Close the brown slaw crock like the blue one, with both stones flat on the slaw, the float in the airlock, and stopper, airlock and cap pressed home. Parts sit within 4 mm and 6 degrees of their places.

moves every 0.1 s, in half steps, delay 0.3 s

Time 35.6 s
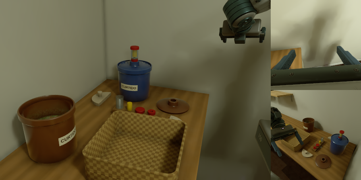C524 R601544463546550574588488454110e650475400

hold
B501500504
B505500513
B510500527
B514501541
R497500500 B518501553
R499500498 B521501562
B524502568
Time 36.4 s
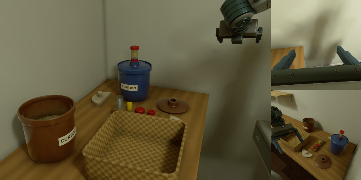C524 R590544459539550578592488462110e646475401

B526502574
B527502576
B527502576
B527502575
B525502570
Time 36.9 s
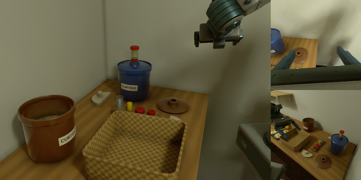C524 R565544444520550585598488484110e631475400

B522501562
B519501553
B515501543
B511501532
B506500517
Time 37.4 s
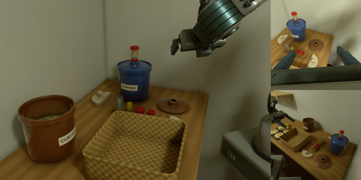C524 R543544422498550587599488509110e618475396

hold
R501500502
hold
hold
hold
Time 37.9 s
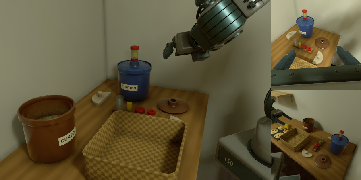C524 R538544416493550587598488515110e615475395

R503500523496496495500
R506502552491492492460
R510504582482482484460
R514508599474472475460
R516518608470464473478
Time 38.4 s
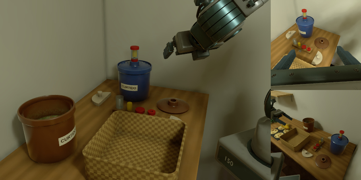C524 R539544421492552585597486518098e618476397

R513534608470460473500e569534562
R510558595470456476500e551534562
R509580578472454479500e537532561
R506602549475454482500e521530560
R501618523475452485500e501520548
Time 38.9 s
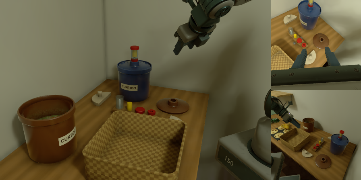C524 R542552448483575564581473553048e636484413

R498624504474450487500e489514540
R498622494474448490500e484516550
R498622491477448493500e476522559
R496622493477448498500e472530567
R498618491480448501500e484550585
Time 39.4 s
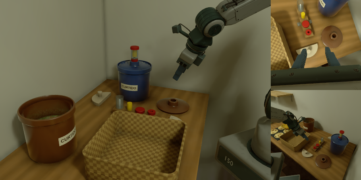C524 R543586454472591530540483590048e636489426

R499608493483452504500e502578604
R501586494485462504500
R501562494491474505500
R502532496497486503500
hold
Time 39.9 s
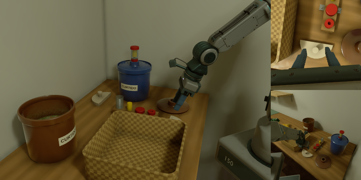C524 R542612452464593502502498600048e634505449

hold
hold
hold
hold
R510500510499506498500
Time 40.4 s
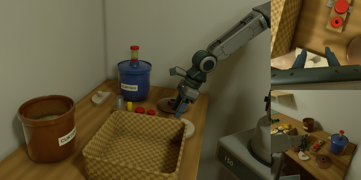C524 R542616452462593499496500600048e635509453

R521498519499516496500e496476480
R525498524500534490500e471452464
R523500522499548486500e451442460
R522500521497556484500
R524498519495558484500
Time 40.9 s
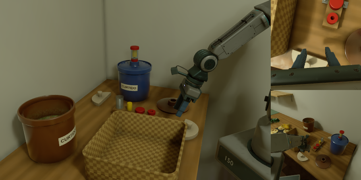C524 R546616455466594503509500600048e633504449

R525498518493560485500
R528500516491560486500
R529498510491558486500
R527498501489558486500e476486489
R522498492487558487500e477488491
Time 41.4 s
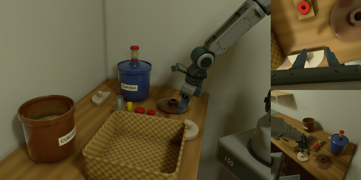C524 R552616460484598511559501581048e622495442

R516500482485558491500e481492492
R511500473485558494500
R506500469485558494500
R502500470483558495500
R498500473482558497500
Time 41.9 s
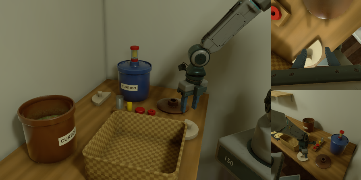C524 R558616457498600503592501539048e617492440

R497500471482560500500
R496500470483558501500e499496496
R494500471484556503500
R494500474485552504500
R496500480488542504500
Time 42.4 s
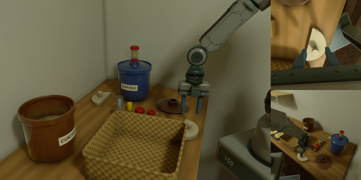C524 R558616449498599488599500485048e616492440

R496498485493530504500
R496498493496516501500
R499500498
hold
hold
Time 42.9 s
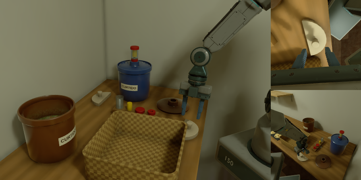C524 R556616444490598481588500452048e617491438

R499524498
R496548498
R493556498
R497550500
R502530499
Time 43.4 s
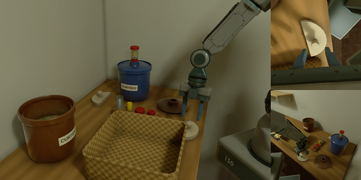C524 R556622444490598481588500452048e615494443

hold
R500500500
R500500500500500500466
hold
hold
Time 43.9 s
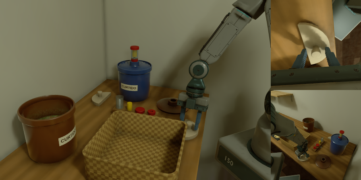C524 R556628444490598481588500452048e611498447

hold
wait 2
R500472500e511482478
R500442500e527468457
R502410499e544456433
R499388498e547452418
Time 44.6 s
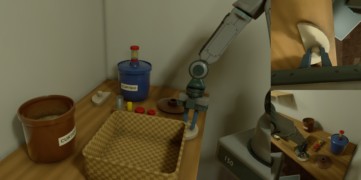C524 R556626444490598481588499452023e612496446

R482380494e531454415
R461384488e510462424
R434398482e487474449
R411414477e466484474
R395432472e449492498
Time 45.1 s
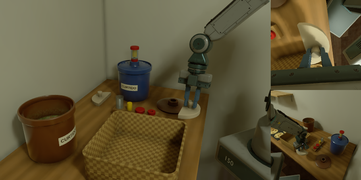C524 R552598443490598481588500452023e620485426

R388446470e440500512
R384458468e433510526
R383464467500500503500e428516533
R380470467e423522535
R380476467e414528534
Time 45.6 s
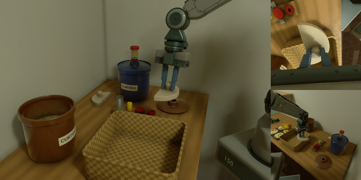C524 R522580435490598481588499452023e606483425

R377482466e406534530
R377484466e402538526
R378486465e400542517
R380488467e397546507
R377490466e393552499
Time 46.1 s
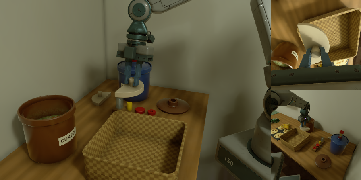C524 R492575427490598481588499452023e582492434

R377494466e392558490
R377496466e390566479
R378500468
R384512468500500503500e391590468
R398530473e403592466
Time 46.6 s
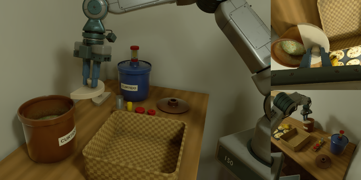C524 R456574417490598481588499452023e553507433

R429542483e433570472
R464544491e466540487
R489526499e490516498
Re498502501
hold
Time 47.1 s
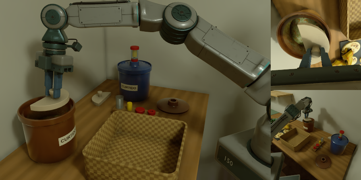C524 R437584411490598481588500452023e531526425

hold
hold
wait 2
R503496503
hold
hold
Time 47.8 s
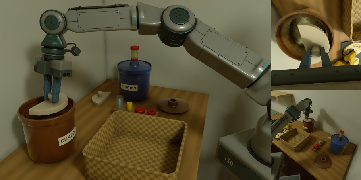C524 R437584412489598481588500452023e531527425

hold
R501512502
R503528503
R503546503
R501556502
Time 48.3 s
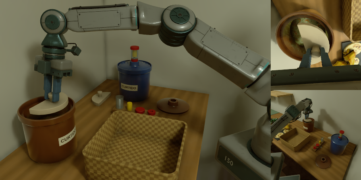C524 R437584412489598481588500452023e531527426

R500562500
R500560500
R501546502
R501530502
R500512500
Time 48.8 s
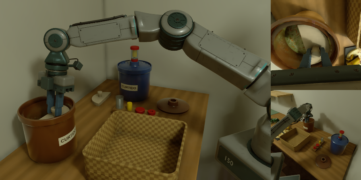C524 R437600413489598481588500452023e531532429

hold
R502500499500500500500
hold
R500498500
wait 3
R500500500500500500513
hold
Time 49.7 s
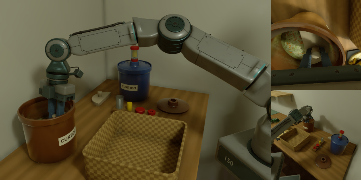C524 R437604413490598481588500452023e530533430

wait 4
R500498500
R502478499
R503454500
R510428518502498499500
R521414542503494497512
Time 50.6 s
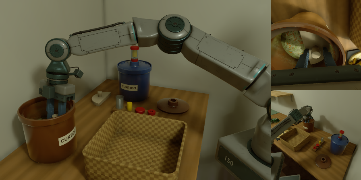C524 R437602413490598481588500452036e531533430

R538432572507484496500
R558464597512476496500
R565490612516470495500
R566500616518466493500e540480537
R559504617521464494500
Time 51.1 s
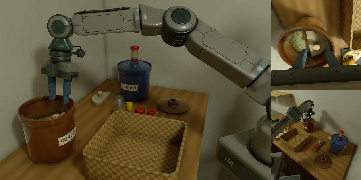C524 R443586424493598484591500459048e537526434

R553506622525462495500
R541512626526458497500
R531514630524456498500
R515518629524458501500
R504522631525458503500
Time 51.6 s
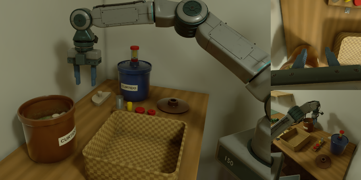C524 R459586456500600501600501491048e547523443

R494528629525458505500
R487536627523458507500e500540526
R483548622522460508500e496548524
R480558615520464509500
R483576596519468510500
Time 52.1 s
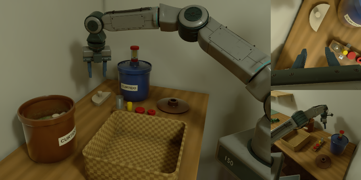C524 R461592490493597522595500531048e549531451

R488588577514472511500
R494584546509480508500
R494566521507486505500
R495538504
R499514498503498503500
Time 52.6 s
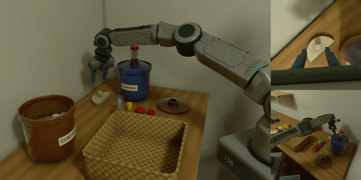C524 R458613517477592532581500559048e550547459

hold
R500500500
R500502500
R500522497
R502546496
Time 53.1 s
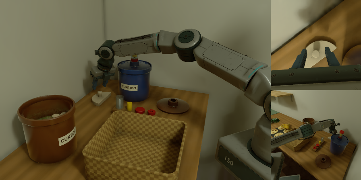C524 R458618518474591533579500562048e551549460

R502550496
R502536499
R502518499
hold
R500500500
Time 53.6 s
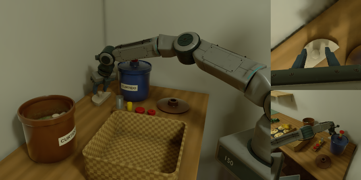C524 R458627517474591533579500562048e551553461

R500500500500500500466
hold
hold
hold
hold
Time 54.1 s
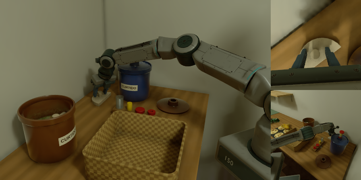C524 R458628517474591533579500562024e550553461

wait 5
R499472498
R498442494
R496404485
R493384475500502500500
R486378460
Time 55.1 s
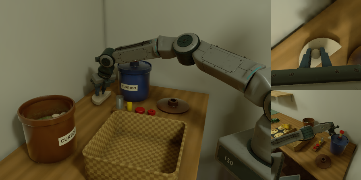C524 R457623517474591533579500562023e551550460

R480384444500502500500e492434468
R475396425e488434460
R469408412500502500500
R465424400500502500500
R461434395500502500500
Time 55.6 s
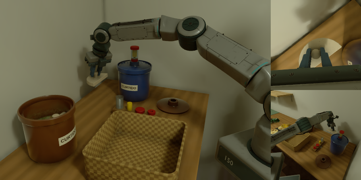C524 R453593505475591533580500560023e550534454

R459446389500504500500
R458456385
R458468382500502500500
R457474380500502500500
R457480380500502500500
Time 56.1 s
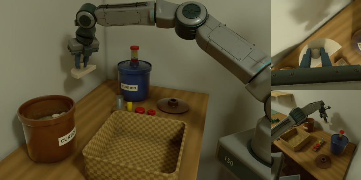C524 R443577476476591534581500558023e544524441

R455484379500502500500
R457490378500502500500
R457496378498502501500
R458514385498502501500
R462530397500502500500
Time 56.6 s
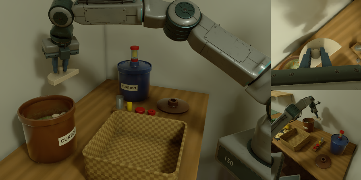C524 R431572444477591535583500556023e533524424

R474544431
R488544466
R498528494
R500508500
R502498499
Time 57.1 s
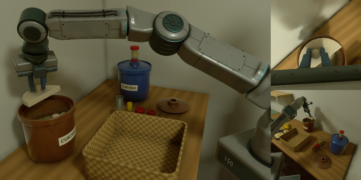C524 R422581421477591535583500555023e524530412

hold
R501500502
R501518502
R500540500500502500500
R500554500
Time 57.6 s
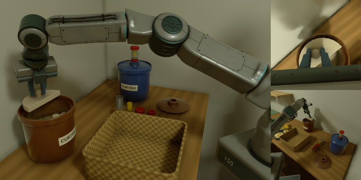C524 R422582422477591535583500555023e524531412

R500558500
R501556502
R503552500
R502542499
R500528497
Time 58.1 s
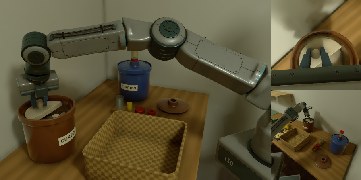C524 R422596422477591535584500555023e523535415

R500512500
hold
hold
hold
R502498499500500500513
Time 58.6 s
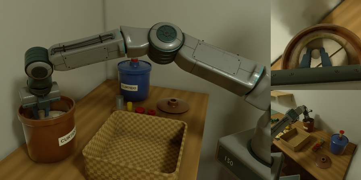C524 R422603422477591535584500555023e522538416

hold
hold
R500502500
R500498500
R500476500
R503448500
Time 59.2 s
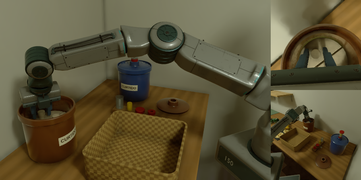C524 R423603422477591535584500555036e522537416

R512418505500498500500
R525402515500498500536
R555414535501498502500
R583440551
R600468563500498500500
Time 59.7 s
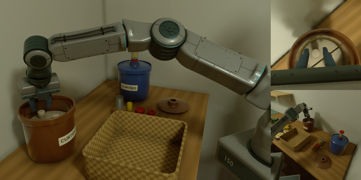C524 R425588423477591535583500555038e526530417

R604488565502496499500
R606502563502496499500e600434553
R607504565e601440541
R607504565500498500500e600448534
R604506565500496500500e600456527
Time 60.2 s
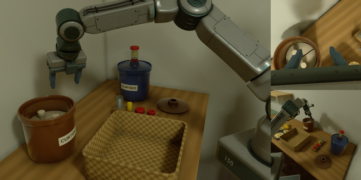C524 R447579437475590536582500557072e550510434

R604506565502496499500
R604508565502496499500
R604510565501496502500
R606512566
R604514565502496499500e587476496
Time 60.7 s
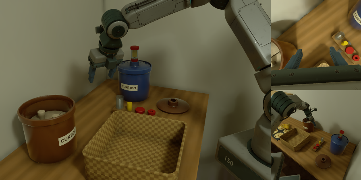C524 R478581456473590535580500560072e577498440

R603518563502496499500e583480494
R603522563e580486497
R603524566500498500500e578494498
R602530564501496502500e575500500
R600534563501496502500e571506504
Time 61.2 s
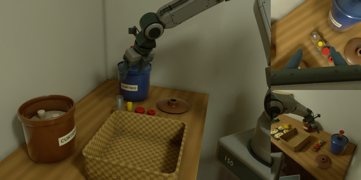C524 R504584472471589536578500563072e601492440

R599542561502496499500
R596550561
R590560556501498502500
R583572551501498502500
R568586542
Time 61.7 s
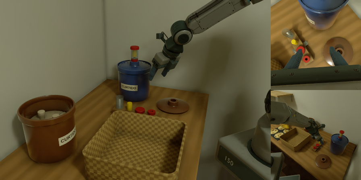C524 R533595490470589535576500565072e619494442

R549594532500498500500
R528580516
R514558507
R504530502e497518518
R500510500502500499500e494504505
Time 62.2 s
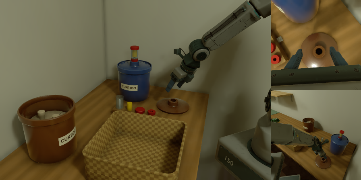C524 R549615499468588535574501567072e626504452

R500500500
hold
hold
hold
R494526499
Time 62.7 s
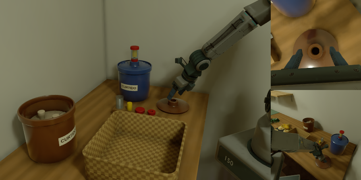C524 R550621500468588535574500567072e626507454

R490548500
R491540502
R498516501
R502502499
hold
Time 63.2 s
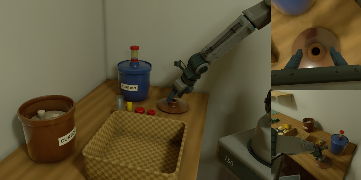C524 R548627500468588535574500567072e626513460

hold
R500500500500500500466
hold
R500500500
hold
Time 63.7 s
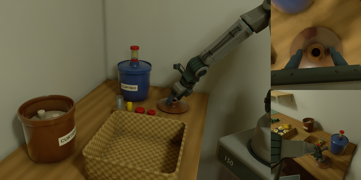C524 R548628500468588535574500567071e626514460

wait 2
R499474498
R496446495500498500500
R487412490501496502500
R476390481501494502500
R458386470500492500500
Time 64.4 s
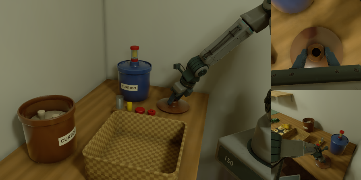C524 R548623500468588535574500567048e625509456

R444392460500490500500
R431406450500488500500
R422416442501488502500
R413428437501488502500
R409440433501488502500
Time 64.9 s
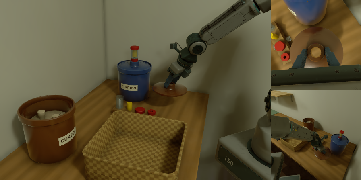C524 R539598493466588533570500572048e624495442

R405450431500486500500
R403456429500486500500e443492497
R402462428501486502500e436494498
R401466426501486502500e434498502
R401472426500486500500e430506506
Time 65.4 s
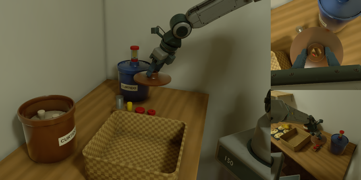C524 R515582475463588528561500580048e612492440

R401476426498486501500e427510505
R401480426500486503500e424514505
R401482426501486502500e419518505
R400486425501486502500e413522501
R400488425498486501500e411526495
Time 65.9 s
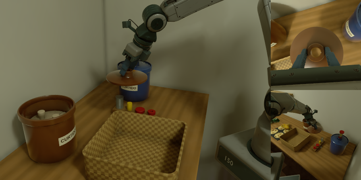C524 R485575454459588523549500587048e593494441

R400490425498486501500
R401492426501488502500
R401496426501490502500
R402500425500490503500
R406514429498490501500
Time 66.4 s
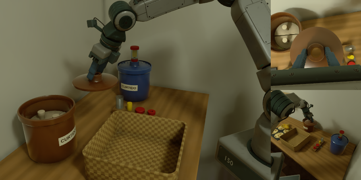C524 R458573434456588518538500593048e568502440

R417528436500492500500
R443540459501494502500
R472540479
R493522495
hold
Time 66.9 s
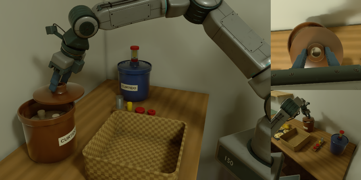C524 R436578418456588515531500595048e545514433

R503496500500498500500
R504496502
hold
hold
hold
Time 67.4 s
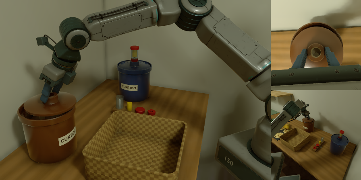C524 R434582416455588514529500596048e544516433

R484500505
R469504510
R474510506
R493510501
R503516500e499500498
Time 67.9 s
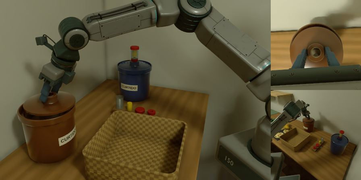C524 R430584418455588514529500596048e541519433

R502524499
R499518498
R502504499
hold
hold
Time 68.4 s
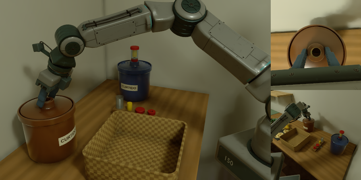C524 R429589418455588514530500596048e540521432

R500500500498500501518
hold
R502500499500500500500
hold
R502496499
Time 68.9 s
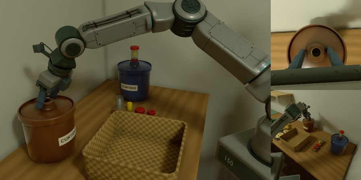C524 R429588418454588514529500596066e540521433

R504476502500502500500
R511452507
R539438522500506500500
R570438541500512500482
R594460555499516498500
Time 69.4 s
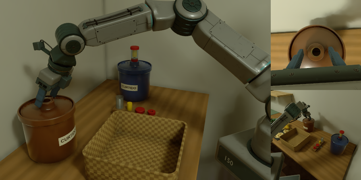C524 R430583418455588514530500595066e541518432

R605486562499518498500e592440521
R609502564500520497500e594442514
R612506564500522497500e592448508
R612512564497522497500e589454502
R610516565497524497500
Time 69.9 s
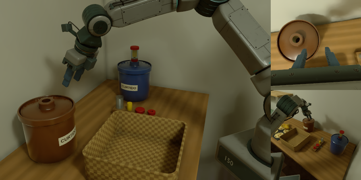C524 R454575432457588521544500590048e563503438

R609520564499526498500
R609524564500526497500
R607532562500524497500
R605540562499524498500e556474480
R602550559499524498500e544480482
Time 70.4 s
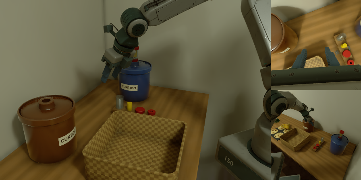C524 R487580451465589530564500576048e586492436

R597560555499522498500e531490490
R586574551499522498500e514500504
R575586545499520498500e495510517
R558600533499518498500e484528541
R542604523499514498500e484550570
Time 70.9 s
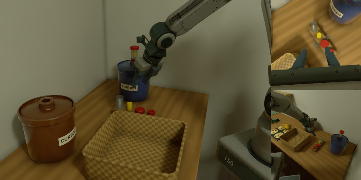C524 R512596465472589535579501561048e596488433

R523588512499510498500e490560576
R509562505502506499500e496554565
R503532500502504499500
R500510500500502500500
hold
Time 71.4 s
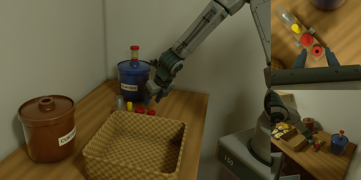C524 R520618469477590537585500553048e594500449

hold
R500520503
R500540503
R500536503
R500516500
R502504499
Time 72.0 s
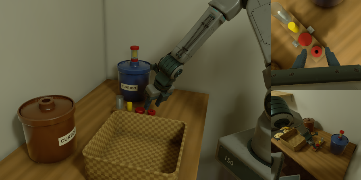C524 R520622470477590537585500553048e592504453

hold
hold
R500500500500500500476
hold
hold
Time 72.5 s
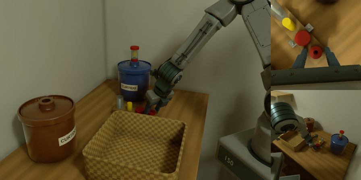C524 R520625470477590537585500553048e592506455

hold
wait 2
R499476498
R499450498
R492420494500496500500
R484402490500492500500
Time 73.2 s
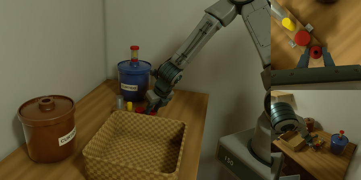C524 R520625470477590537585500553032e592505454

R465394479500486500500
R448396468500482500500
R429408460500480500500e497480471
R415422453500478500500
R404436446500476500500
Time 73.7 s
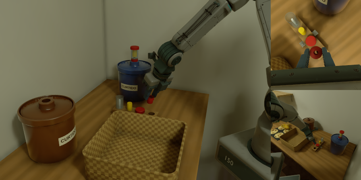C524 R515601467474590535581500559032e598492440

R401446442500476500500
R397458440500476500500
R395466438500474500500
R393474438500474503500e425532510
R393478438500474503500e420534503
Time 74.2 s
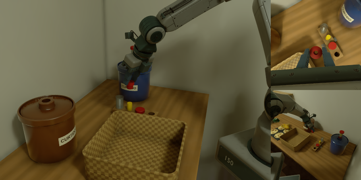C524 R491583453468590529567500575032e588494441

R391484436500474500500e412540500
R391488436500476500500
R390492438501478502500
R391494436500480503500
R395500438500482503500
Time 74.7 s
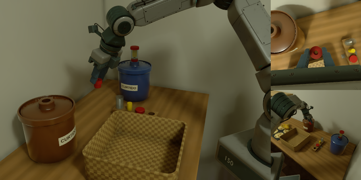C524 R462577436462590520547500588032e566505442

R402508443501484502500
R422512455501488502500
R446514469
R474508487500498503500
hold
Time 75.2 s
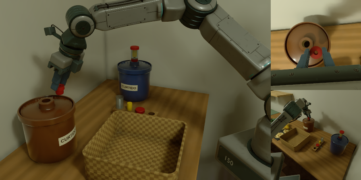C524 R433578419459590513530500595032e542519434

hold
hold
R498506501496500485500
R498512501493500475500
R496516498495500481500
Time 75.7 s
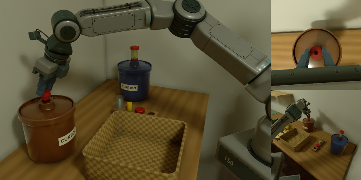C524 R429579418458590513530500596032e539521433

R500510500
R503504500500500503500
R500504500501500507500
R498504501504500512500
R503504500506500513500
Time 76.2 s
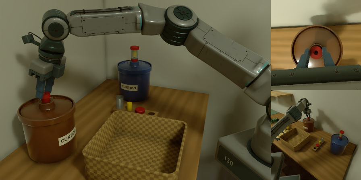C524 R429582418469595510530500596032e534526430

R504504499503500513500
R502504499502500509500
hold
hold
R500506500
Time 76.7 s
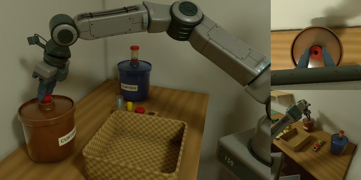C524 R429583418459590512530500596032e538523433

R500514500
R498520501
R498522501500500497500
R497528503498500494500
R497534503499500493500
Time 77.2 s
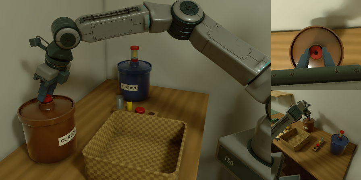C524 R429584418458590513530500596032e538523433

R497534503
hold
hold
hold
hold
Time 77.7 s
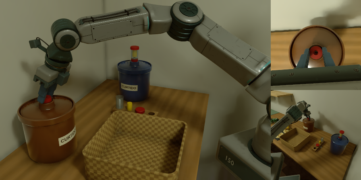C524 R429585418459590513530500595032e537524433

R498518501499500498500
R498510501500500500500
R499504498
R499500498498498501520
hold
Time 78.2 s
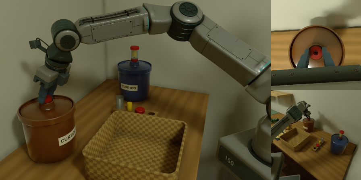C524 R429585418459590513530500595032e538524433

R500500500501500502500
hold
R500494500
R503474503e505486493
R508450509500502500500e512476493
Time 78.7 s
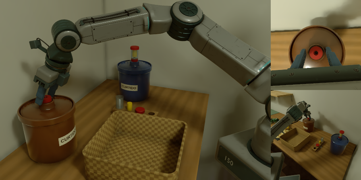C524 R429585417458590513529500596052e538524433

R526428528500504500500e529464504
R544422554499508498503
R563438577499510498500
R573464590500512500500
R578484596500512500500
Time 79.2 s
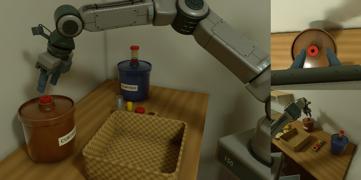C524 R434572424459590514532500595053e544516434

R580496598500514500500
R580508598500514500500
R580516598499516498500
R578526596499516498500e570488528
R576538596500516497500e564492525
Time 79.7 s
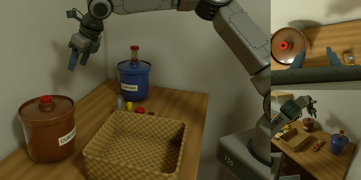C524 R455567449460590519543500590055e566508446

R572552588502514499500e556502527
R567568582500514500500e548510528
R557586573500514500500
R547598560500512500500
R534610542500512500500
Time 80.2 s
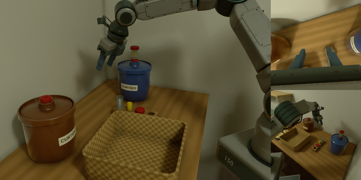C524 R476581475464590524557500582055e582508454

R524618529500510500500
R513618515500506500500
R505612506
R501588502
R502562499
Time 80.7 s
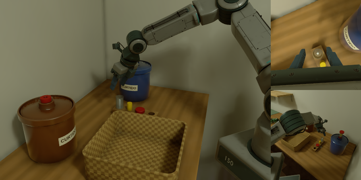C524 R483608484466590527563501578055e582517461

R500530497e484508500
R500508500e492498496
hold
hold
R498504501
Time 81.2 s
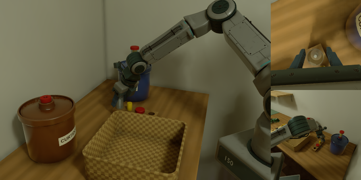C524 R483623484466590527563500578055e578523463

R496508501
hold
hold
R500500500500502500473
hold
hold
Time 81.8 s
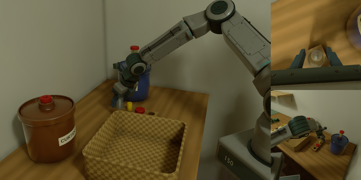C524 R483624484466590527563500578055e577524463

hold
hold
hold
R502476499500500500490
R502450499
R499426496500498500500
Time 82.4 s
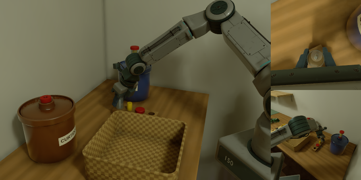C524 R483623484467590527564500577035e577524463

R495414494499496498500
R485396484500492500500
R476386471500490500500
R463388455502488499500
R449398441500484500500
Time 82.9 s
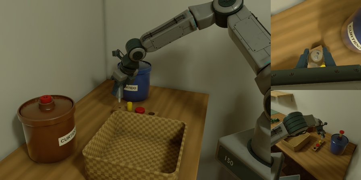C524 R481600482465590526561500580035e582516460

R438414427500482500500
R430428418500482500500e451486468
R424442410500484500500
R420454405500482500500
R419468404500482500500
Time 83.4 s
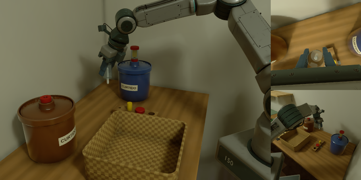C524 R467578466463590521550500587035e576509453

R419476404500482500500
R416482401501484502500
R416490401500486503500
R419498404498486501500
R424504410500488500500
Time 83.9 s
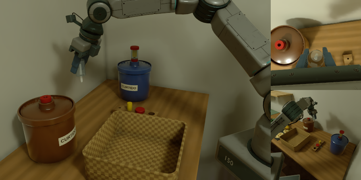C524 R446570440460590515535500594035e556513443

R438512427501492502500
R458516449501496502500
R479510478
hold
hold
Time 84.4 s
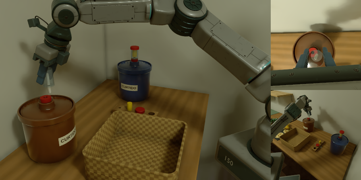C524 R428572419459590512527499596035e538521431

R502500499
hold
R500502500
R500504500
R500508500
R500510500
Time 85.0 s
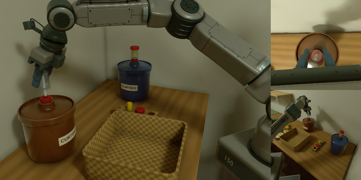C524 R427572418459590512527500596035e537522430

R500510500
R500508500
R500506500
R500504500
hold
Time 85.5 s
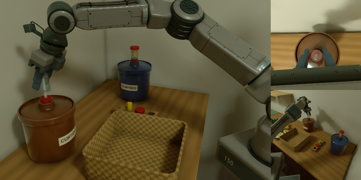C524 R427575418459590512527500596035e537522431

hold
R500500500
hold
R500502500
R500510500
R500520500
R500524500
R500522500
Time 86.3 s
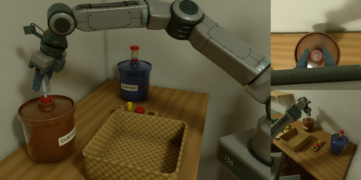C524 R427576418459590512527500596035e537523431

R498522501499498498500
R497526503
R497534503499500496500
R495540504501500494500
R495540504
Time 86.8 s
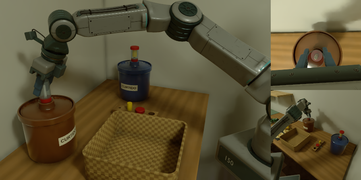C524 R427579418458590511526500597035e537524432

hold
hold
R497528503
R498516501499500498500e500496497
R500508500e503492497
R500502500500500500521e502496499
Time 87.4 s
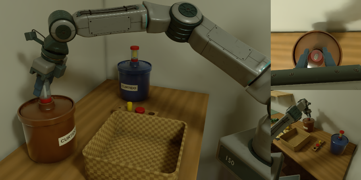C524 R427580418459590511526500597035e536525432

hold
R500500500
hold
R500494500
R500474500
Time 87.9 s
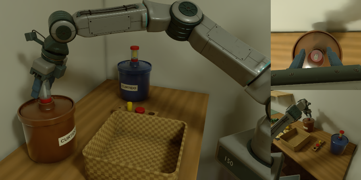C524 R427580418458590511526500597056e537523431

R502446499500502500500
R504416499500504500500
R511396504500506500500
R537396516500508500500
R565414529500510500484
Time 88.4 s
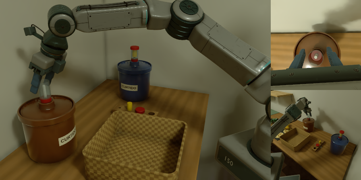C524 R427572418458590511527500596056e538520429

R593448541500510500500
R607482542500510500500
R615502546500512500500e614438538
R614512551500512500500e614444529
R609520561499512498500
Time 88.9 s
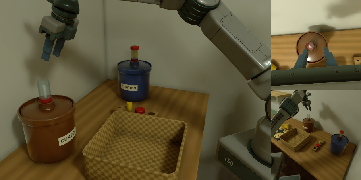C524 R442551425459590515534500594040e555506434

R601528570499514498500
R589536580499514498500
R578542586502514499500
R565552592502514499500
R557562592500512500500
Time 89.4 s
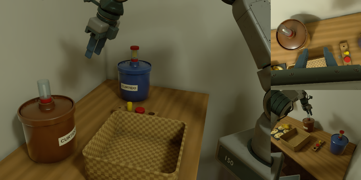C524 R473556443461590520547500589040e583496441

R551574588499512498500
R544584583500512500500
R536596569500512500500e509522524
R532604559500512500500
R527610545500510500500
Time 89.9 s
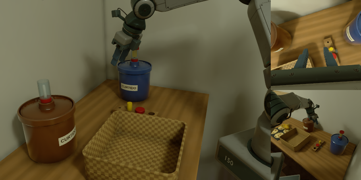C524 R488574467464590525557500582040e595499449

R521614535502510499500
R513614523502508499500
R509608511500506500500
R505586506
R503560503501502502500
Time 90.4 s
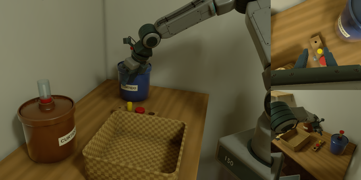C524 R495604478467590528564500577040e591508456

R502530499
hold
hold
hold
R498506501
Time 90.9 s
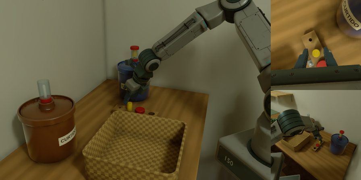C524 R496618479466590529565500576040e587513460

R498510501
R498508501
R500502500
hold
R500500500500500500480
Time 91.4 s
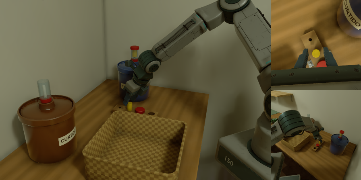C524 R495619479466590529565500576040e586514460

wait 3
R500500500500500500497
hold
hold
R500476500
R499448498
R495418494500496500500
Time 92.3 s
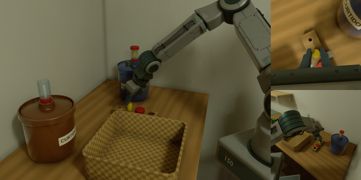C524 R495619479466590529565500576022e586514460

R491398489500494500500e526458471
R482388481500492500500e522460469
R473386473500488500500e515468475
R461392465499488498500
R452398457499488498500
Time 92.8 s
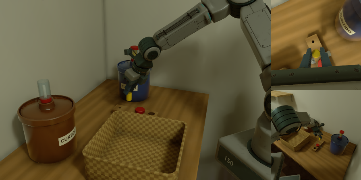C524 R493597477465590528562500578022e592505454

R441410447500486500500
R435420439500484500500
R427432433500486500500
R421442428500486500500
R417452423501484502500
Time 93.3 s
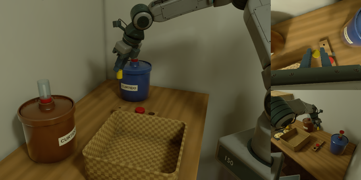C524 R480571465463590523552500585022e588501449

R415462422501486502500
R414472420500486500500
R411478420500486500500
R410486418498488501500e413524460
R410490418500488503500
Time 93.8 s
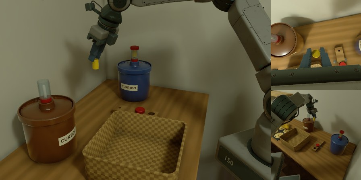C524 R460560446460590518542500591022e569504444

R414498420501490502500
R421506428500492500500
R438514443500494500500
R457516460501496502500
R479508481
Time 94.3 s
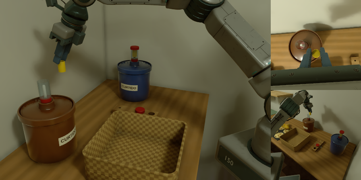C524 R434558423459590513531500595022e545513431

R493502495
hold
hold
hold
hold
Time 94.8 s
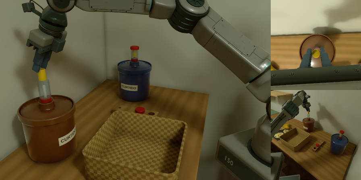C524 R428560418458590513529500596022e539517427

R500510500
R498524501
R500538503
R501540502
R502526499
hold
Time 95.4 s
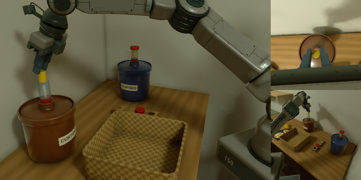C524 R428565418458590513529500596022e539518429

hold
hold
R500498500500500500514
hold
hold
R500500500
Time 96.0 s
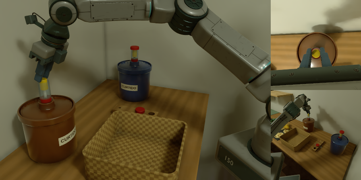C524 R429568418458590513529500596022e539518430

hold
hold
R505476503
R514454511500500500524
R544448531500498500500
R573462551
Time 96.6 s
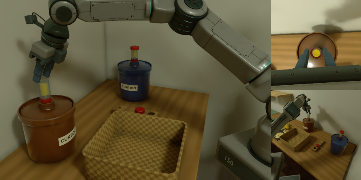C524 R429566418458590513529500596036e540518430

R593478566499498498500e594454552
R598496570499498498500e601458551
R598508570499498498500
R599514571500496497500
R599520571
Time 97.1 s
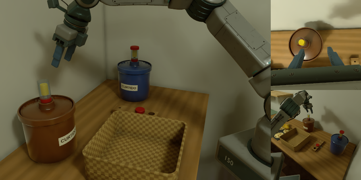C524 R448558432458590512528500596060e559507440

R598524570500498497500
R596532566499496498500
R593542566497496497500
R590552566
R586560561500498497500
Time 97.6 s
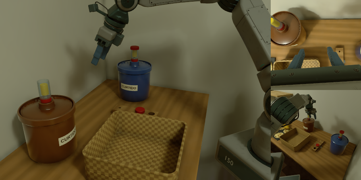C524 R474563450458590511525500597060e586504451

R580572556500496497500
R571584553e559526524
R561596546499498498500e545530523
R553602537499498498500
R541610528500496497500
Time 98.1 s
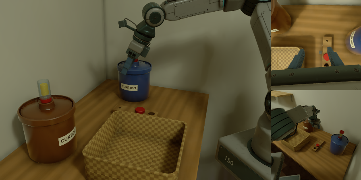C524 R496581466460591509522500598060e606509459

R530614524
R520612515
R512606508
R505584503500498500500
R503560500
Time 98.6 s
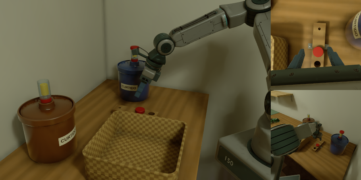C524 R507613474461592508520500598060e610520466

R503530500
hold
hold
hold
R500504500
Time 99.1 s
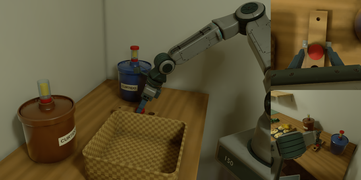C524 R507624474461592507519500598060e607526470

R499510498
hold
hold
R500500500
R500500500500500500474
hold
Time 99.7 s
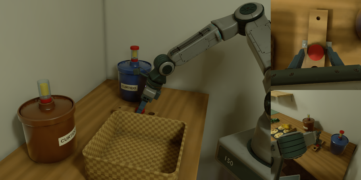C524 R507625474461592507519500598060e606526470

hold
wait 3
R500474500
R499446498
R496416495500502500500
R491394492
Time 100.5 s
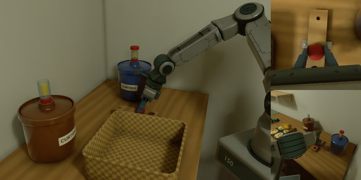C524 R507625474461592507519500598042e607525470

R481384487500502500500
R474382480500502500500
R463386474500504500500
R454392465
R442402457500504500500
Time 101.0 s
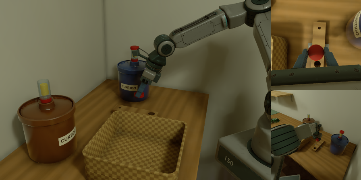C524 R504596471461592508521500598042e610514463

R432410452
R423422447500504500500
R418432441500504500500
R411444436500504500500
R407452434501504502500
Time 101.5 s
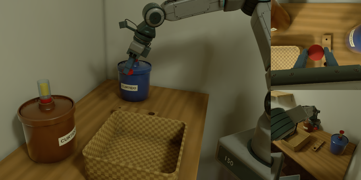C524 R490572461461592509524500597042e598505455

R405462431500504503500e406494461
R403470429
R403478429500504500500
R402484430
R401490429501504502500
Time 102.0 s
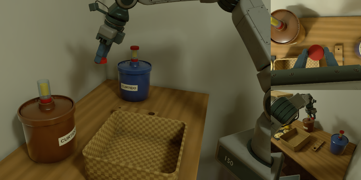C524 R465559444462592511527500596042e573504446

R401498429
R407514434501502502500
R418532441498502501500
R446544462
R475546482501502502500
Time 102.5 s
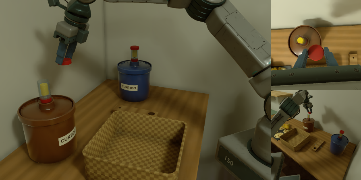C524 R439557425462592512530500595042e545513431

R495528497
hold
R500500500
hold
R500500500499500498500
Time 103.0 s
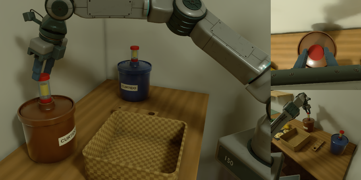C524 R429566418462592513532500595042e538519428

R498502501496500488500
R497504503493500475500
R493506501490500469500
R496506498491500474500
R502506499496500485500
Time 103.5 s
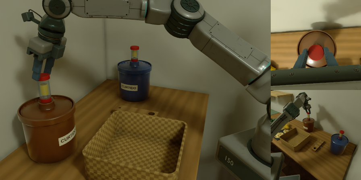C524 R429567418473596509532500595042e533523424

R504504502
R507502502501500502500
R504500499502500509500
R502502499506500521500
R503504500510500528500
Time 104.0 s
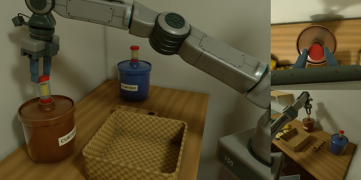C524 R429568418482598506531500595042e526529416

R504504499509500526500
R502504499505500519500
Re518484509
hold
hold
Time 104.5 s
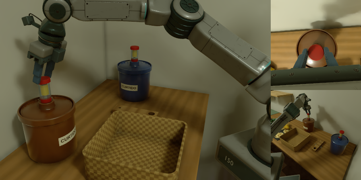C524 R429569418463592513532500595042e537520428

hold
R500504500
R500510500
R498516501
R497524503499500496500
R495532504
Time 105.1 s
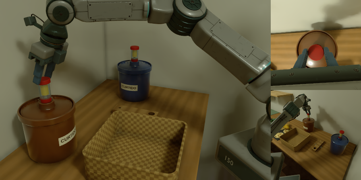C524 R429569418462592513532500595042e538519428

R495538504498500494500
R495538504
hold
hold
R497518503500500497500
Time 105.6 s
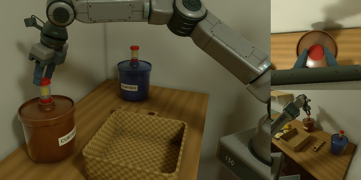C524 R429571418462592512531500595043e537520428

R498510501500500500500
R498506501
R500502500501500502522
R500500500
hold
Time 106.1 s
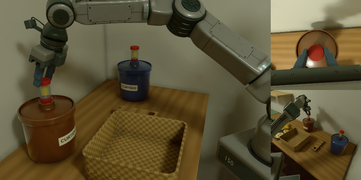C524 R429571418462592512531500595042e538520429

hold
R500496500
R504476499
R513452497
R541434493
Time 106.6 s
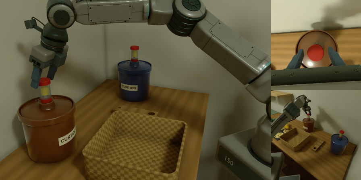C524 R429571418462592513531500595064e538519429

R571428489
R594440482
R600462480e591432513
R584482483e578446506
R561492489
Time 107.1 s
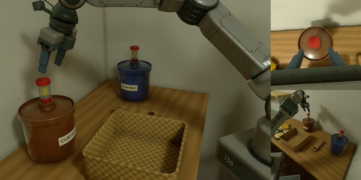C524 R443555416461591513531500595064e550507431

R532498495
hold
hold
hold
hold
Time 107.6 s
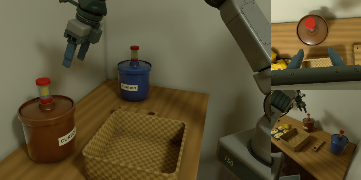C524 R456552413461591513531500595064e563499432

hold
hold
hold
hold
hold
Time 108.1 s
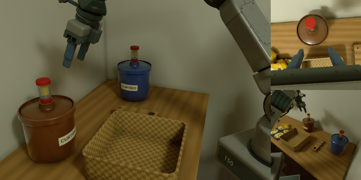C524 R456553413462591513531500595064e563499432

hold
hold
hold
hold
hold
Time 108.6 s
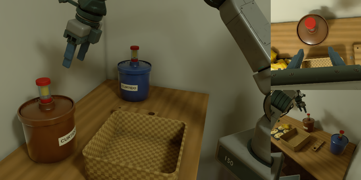C524 R456553413462591513531500595064e563499432

done
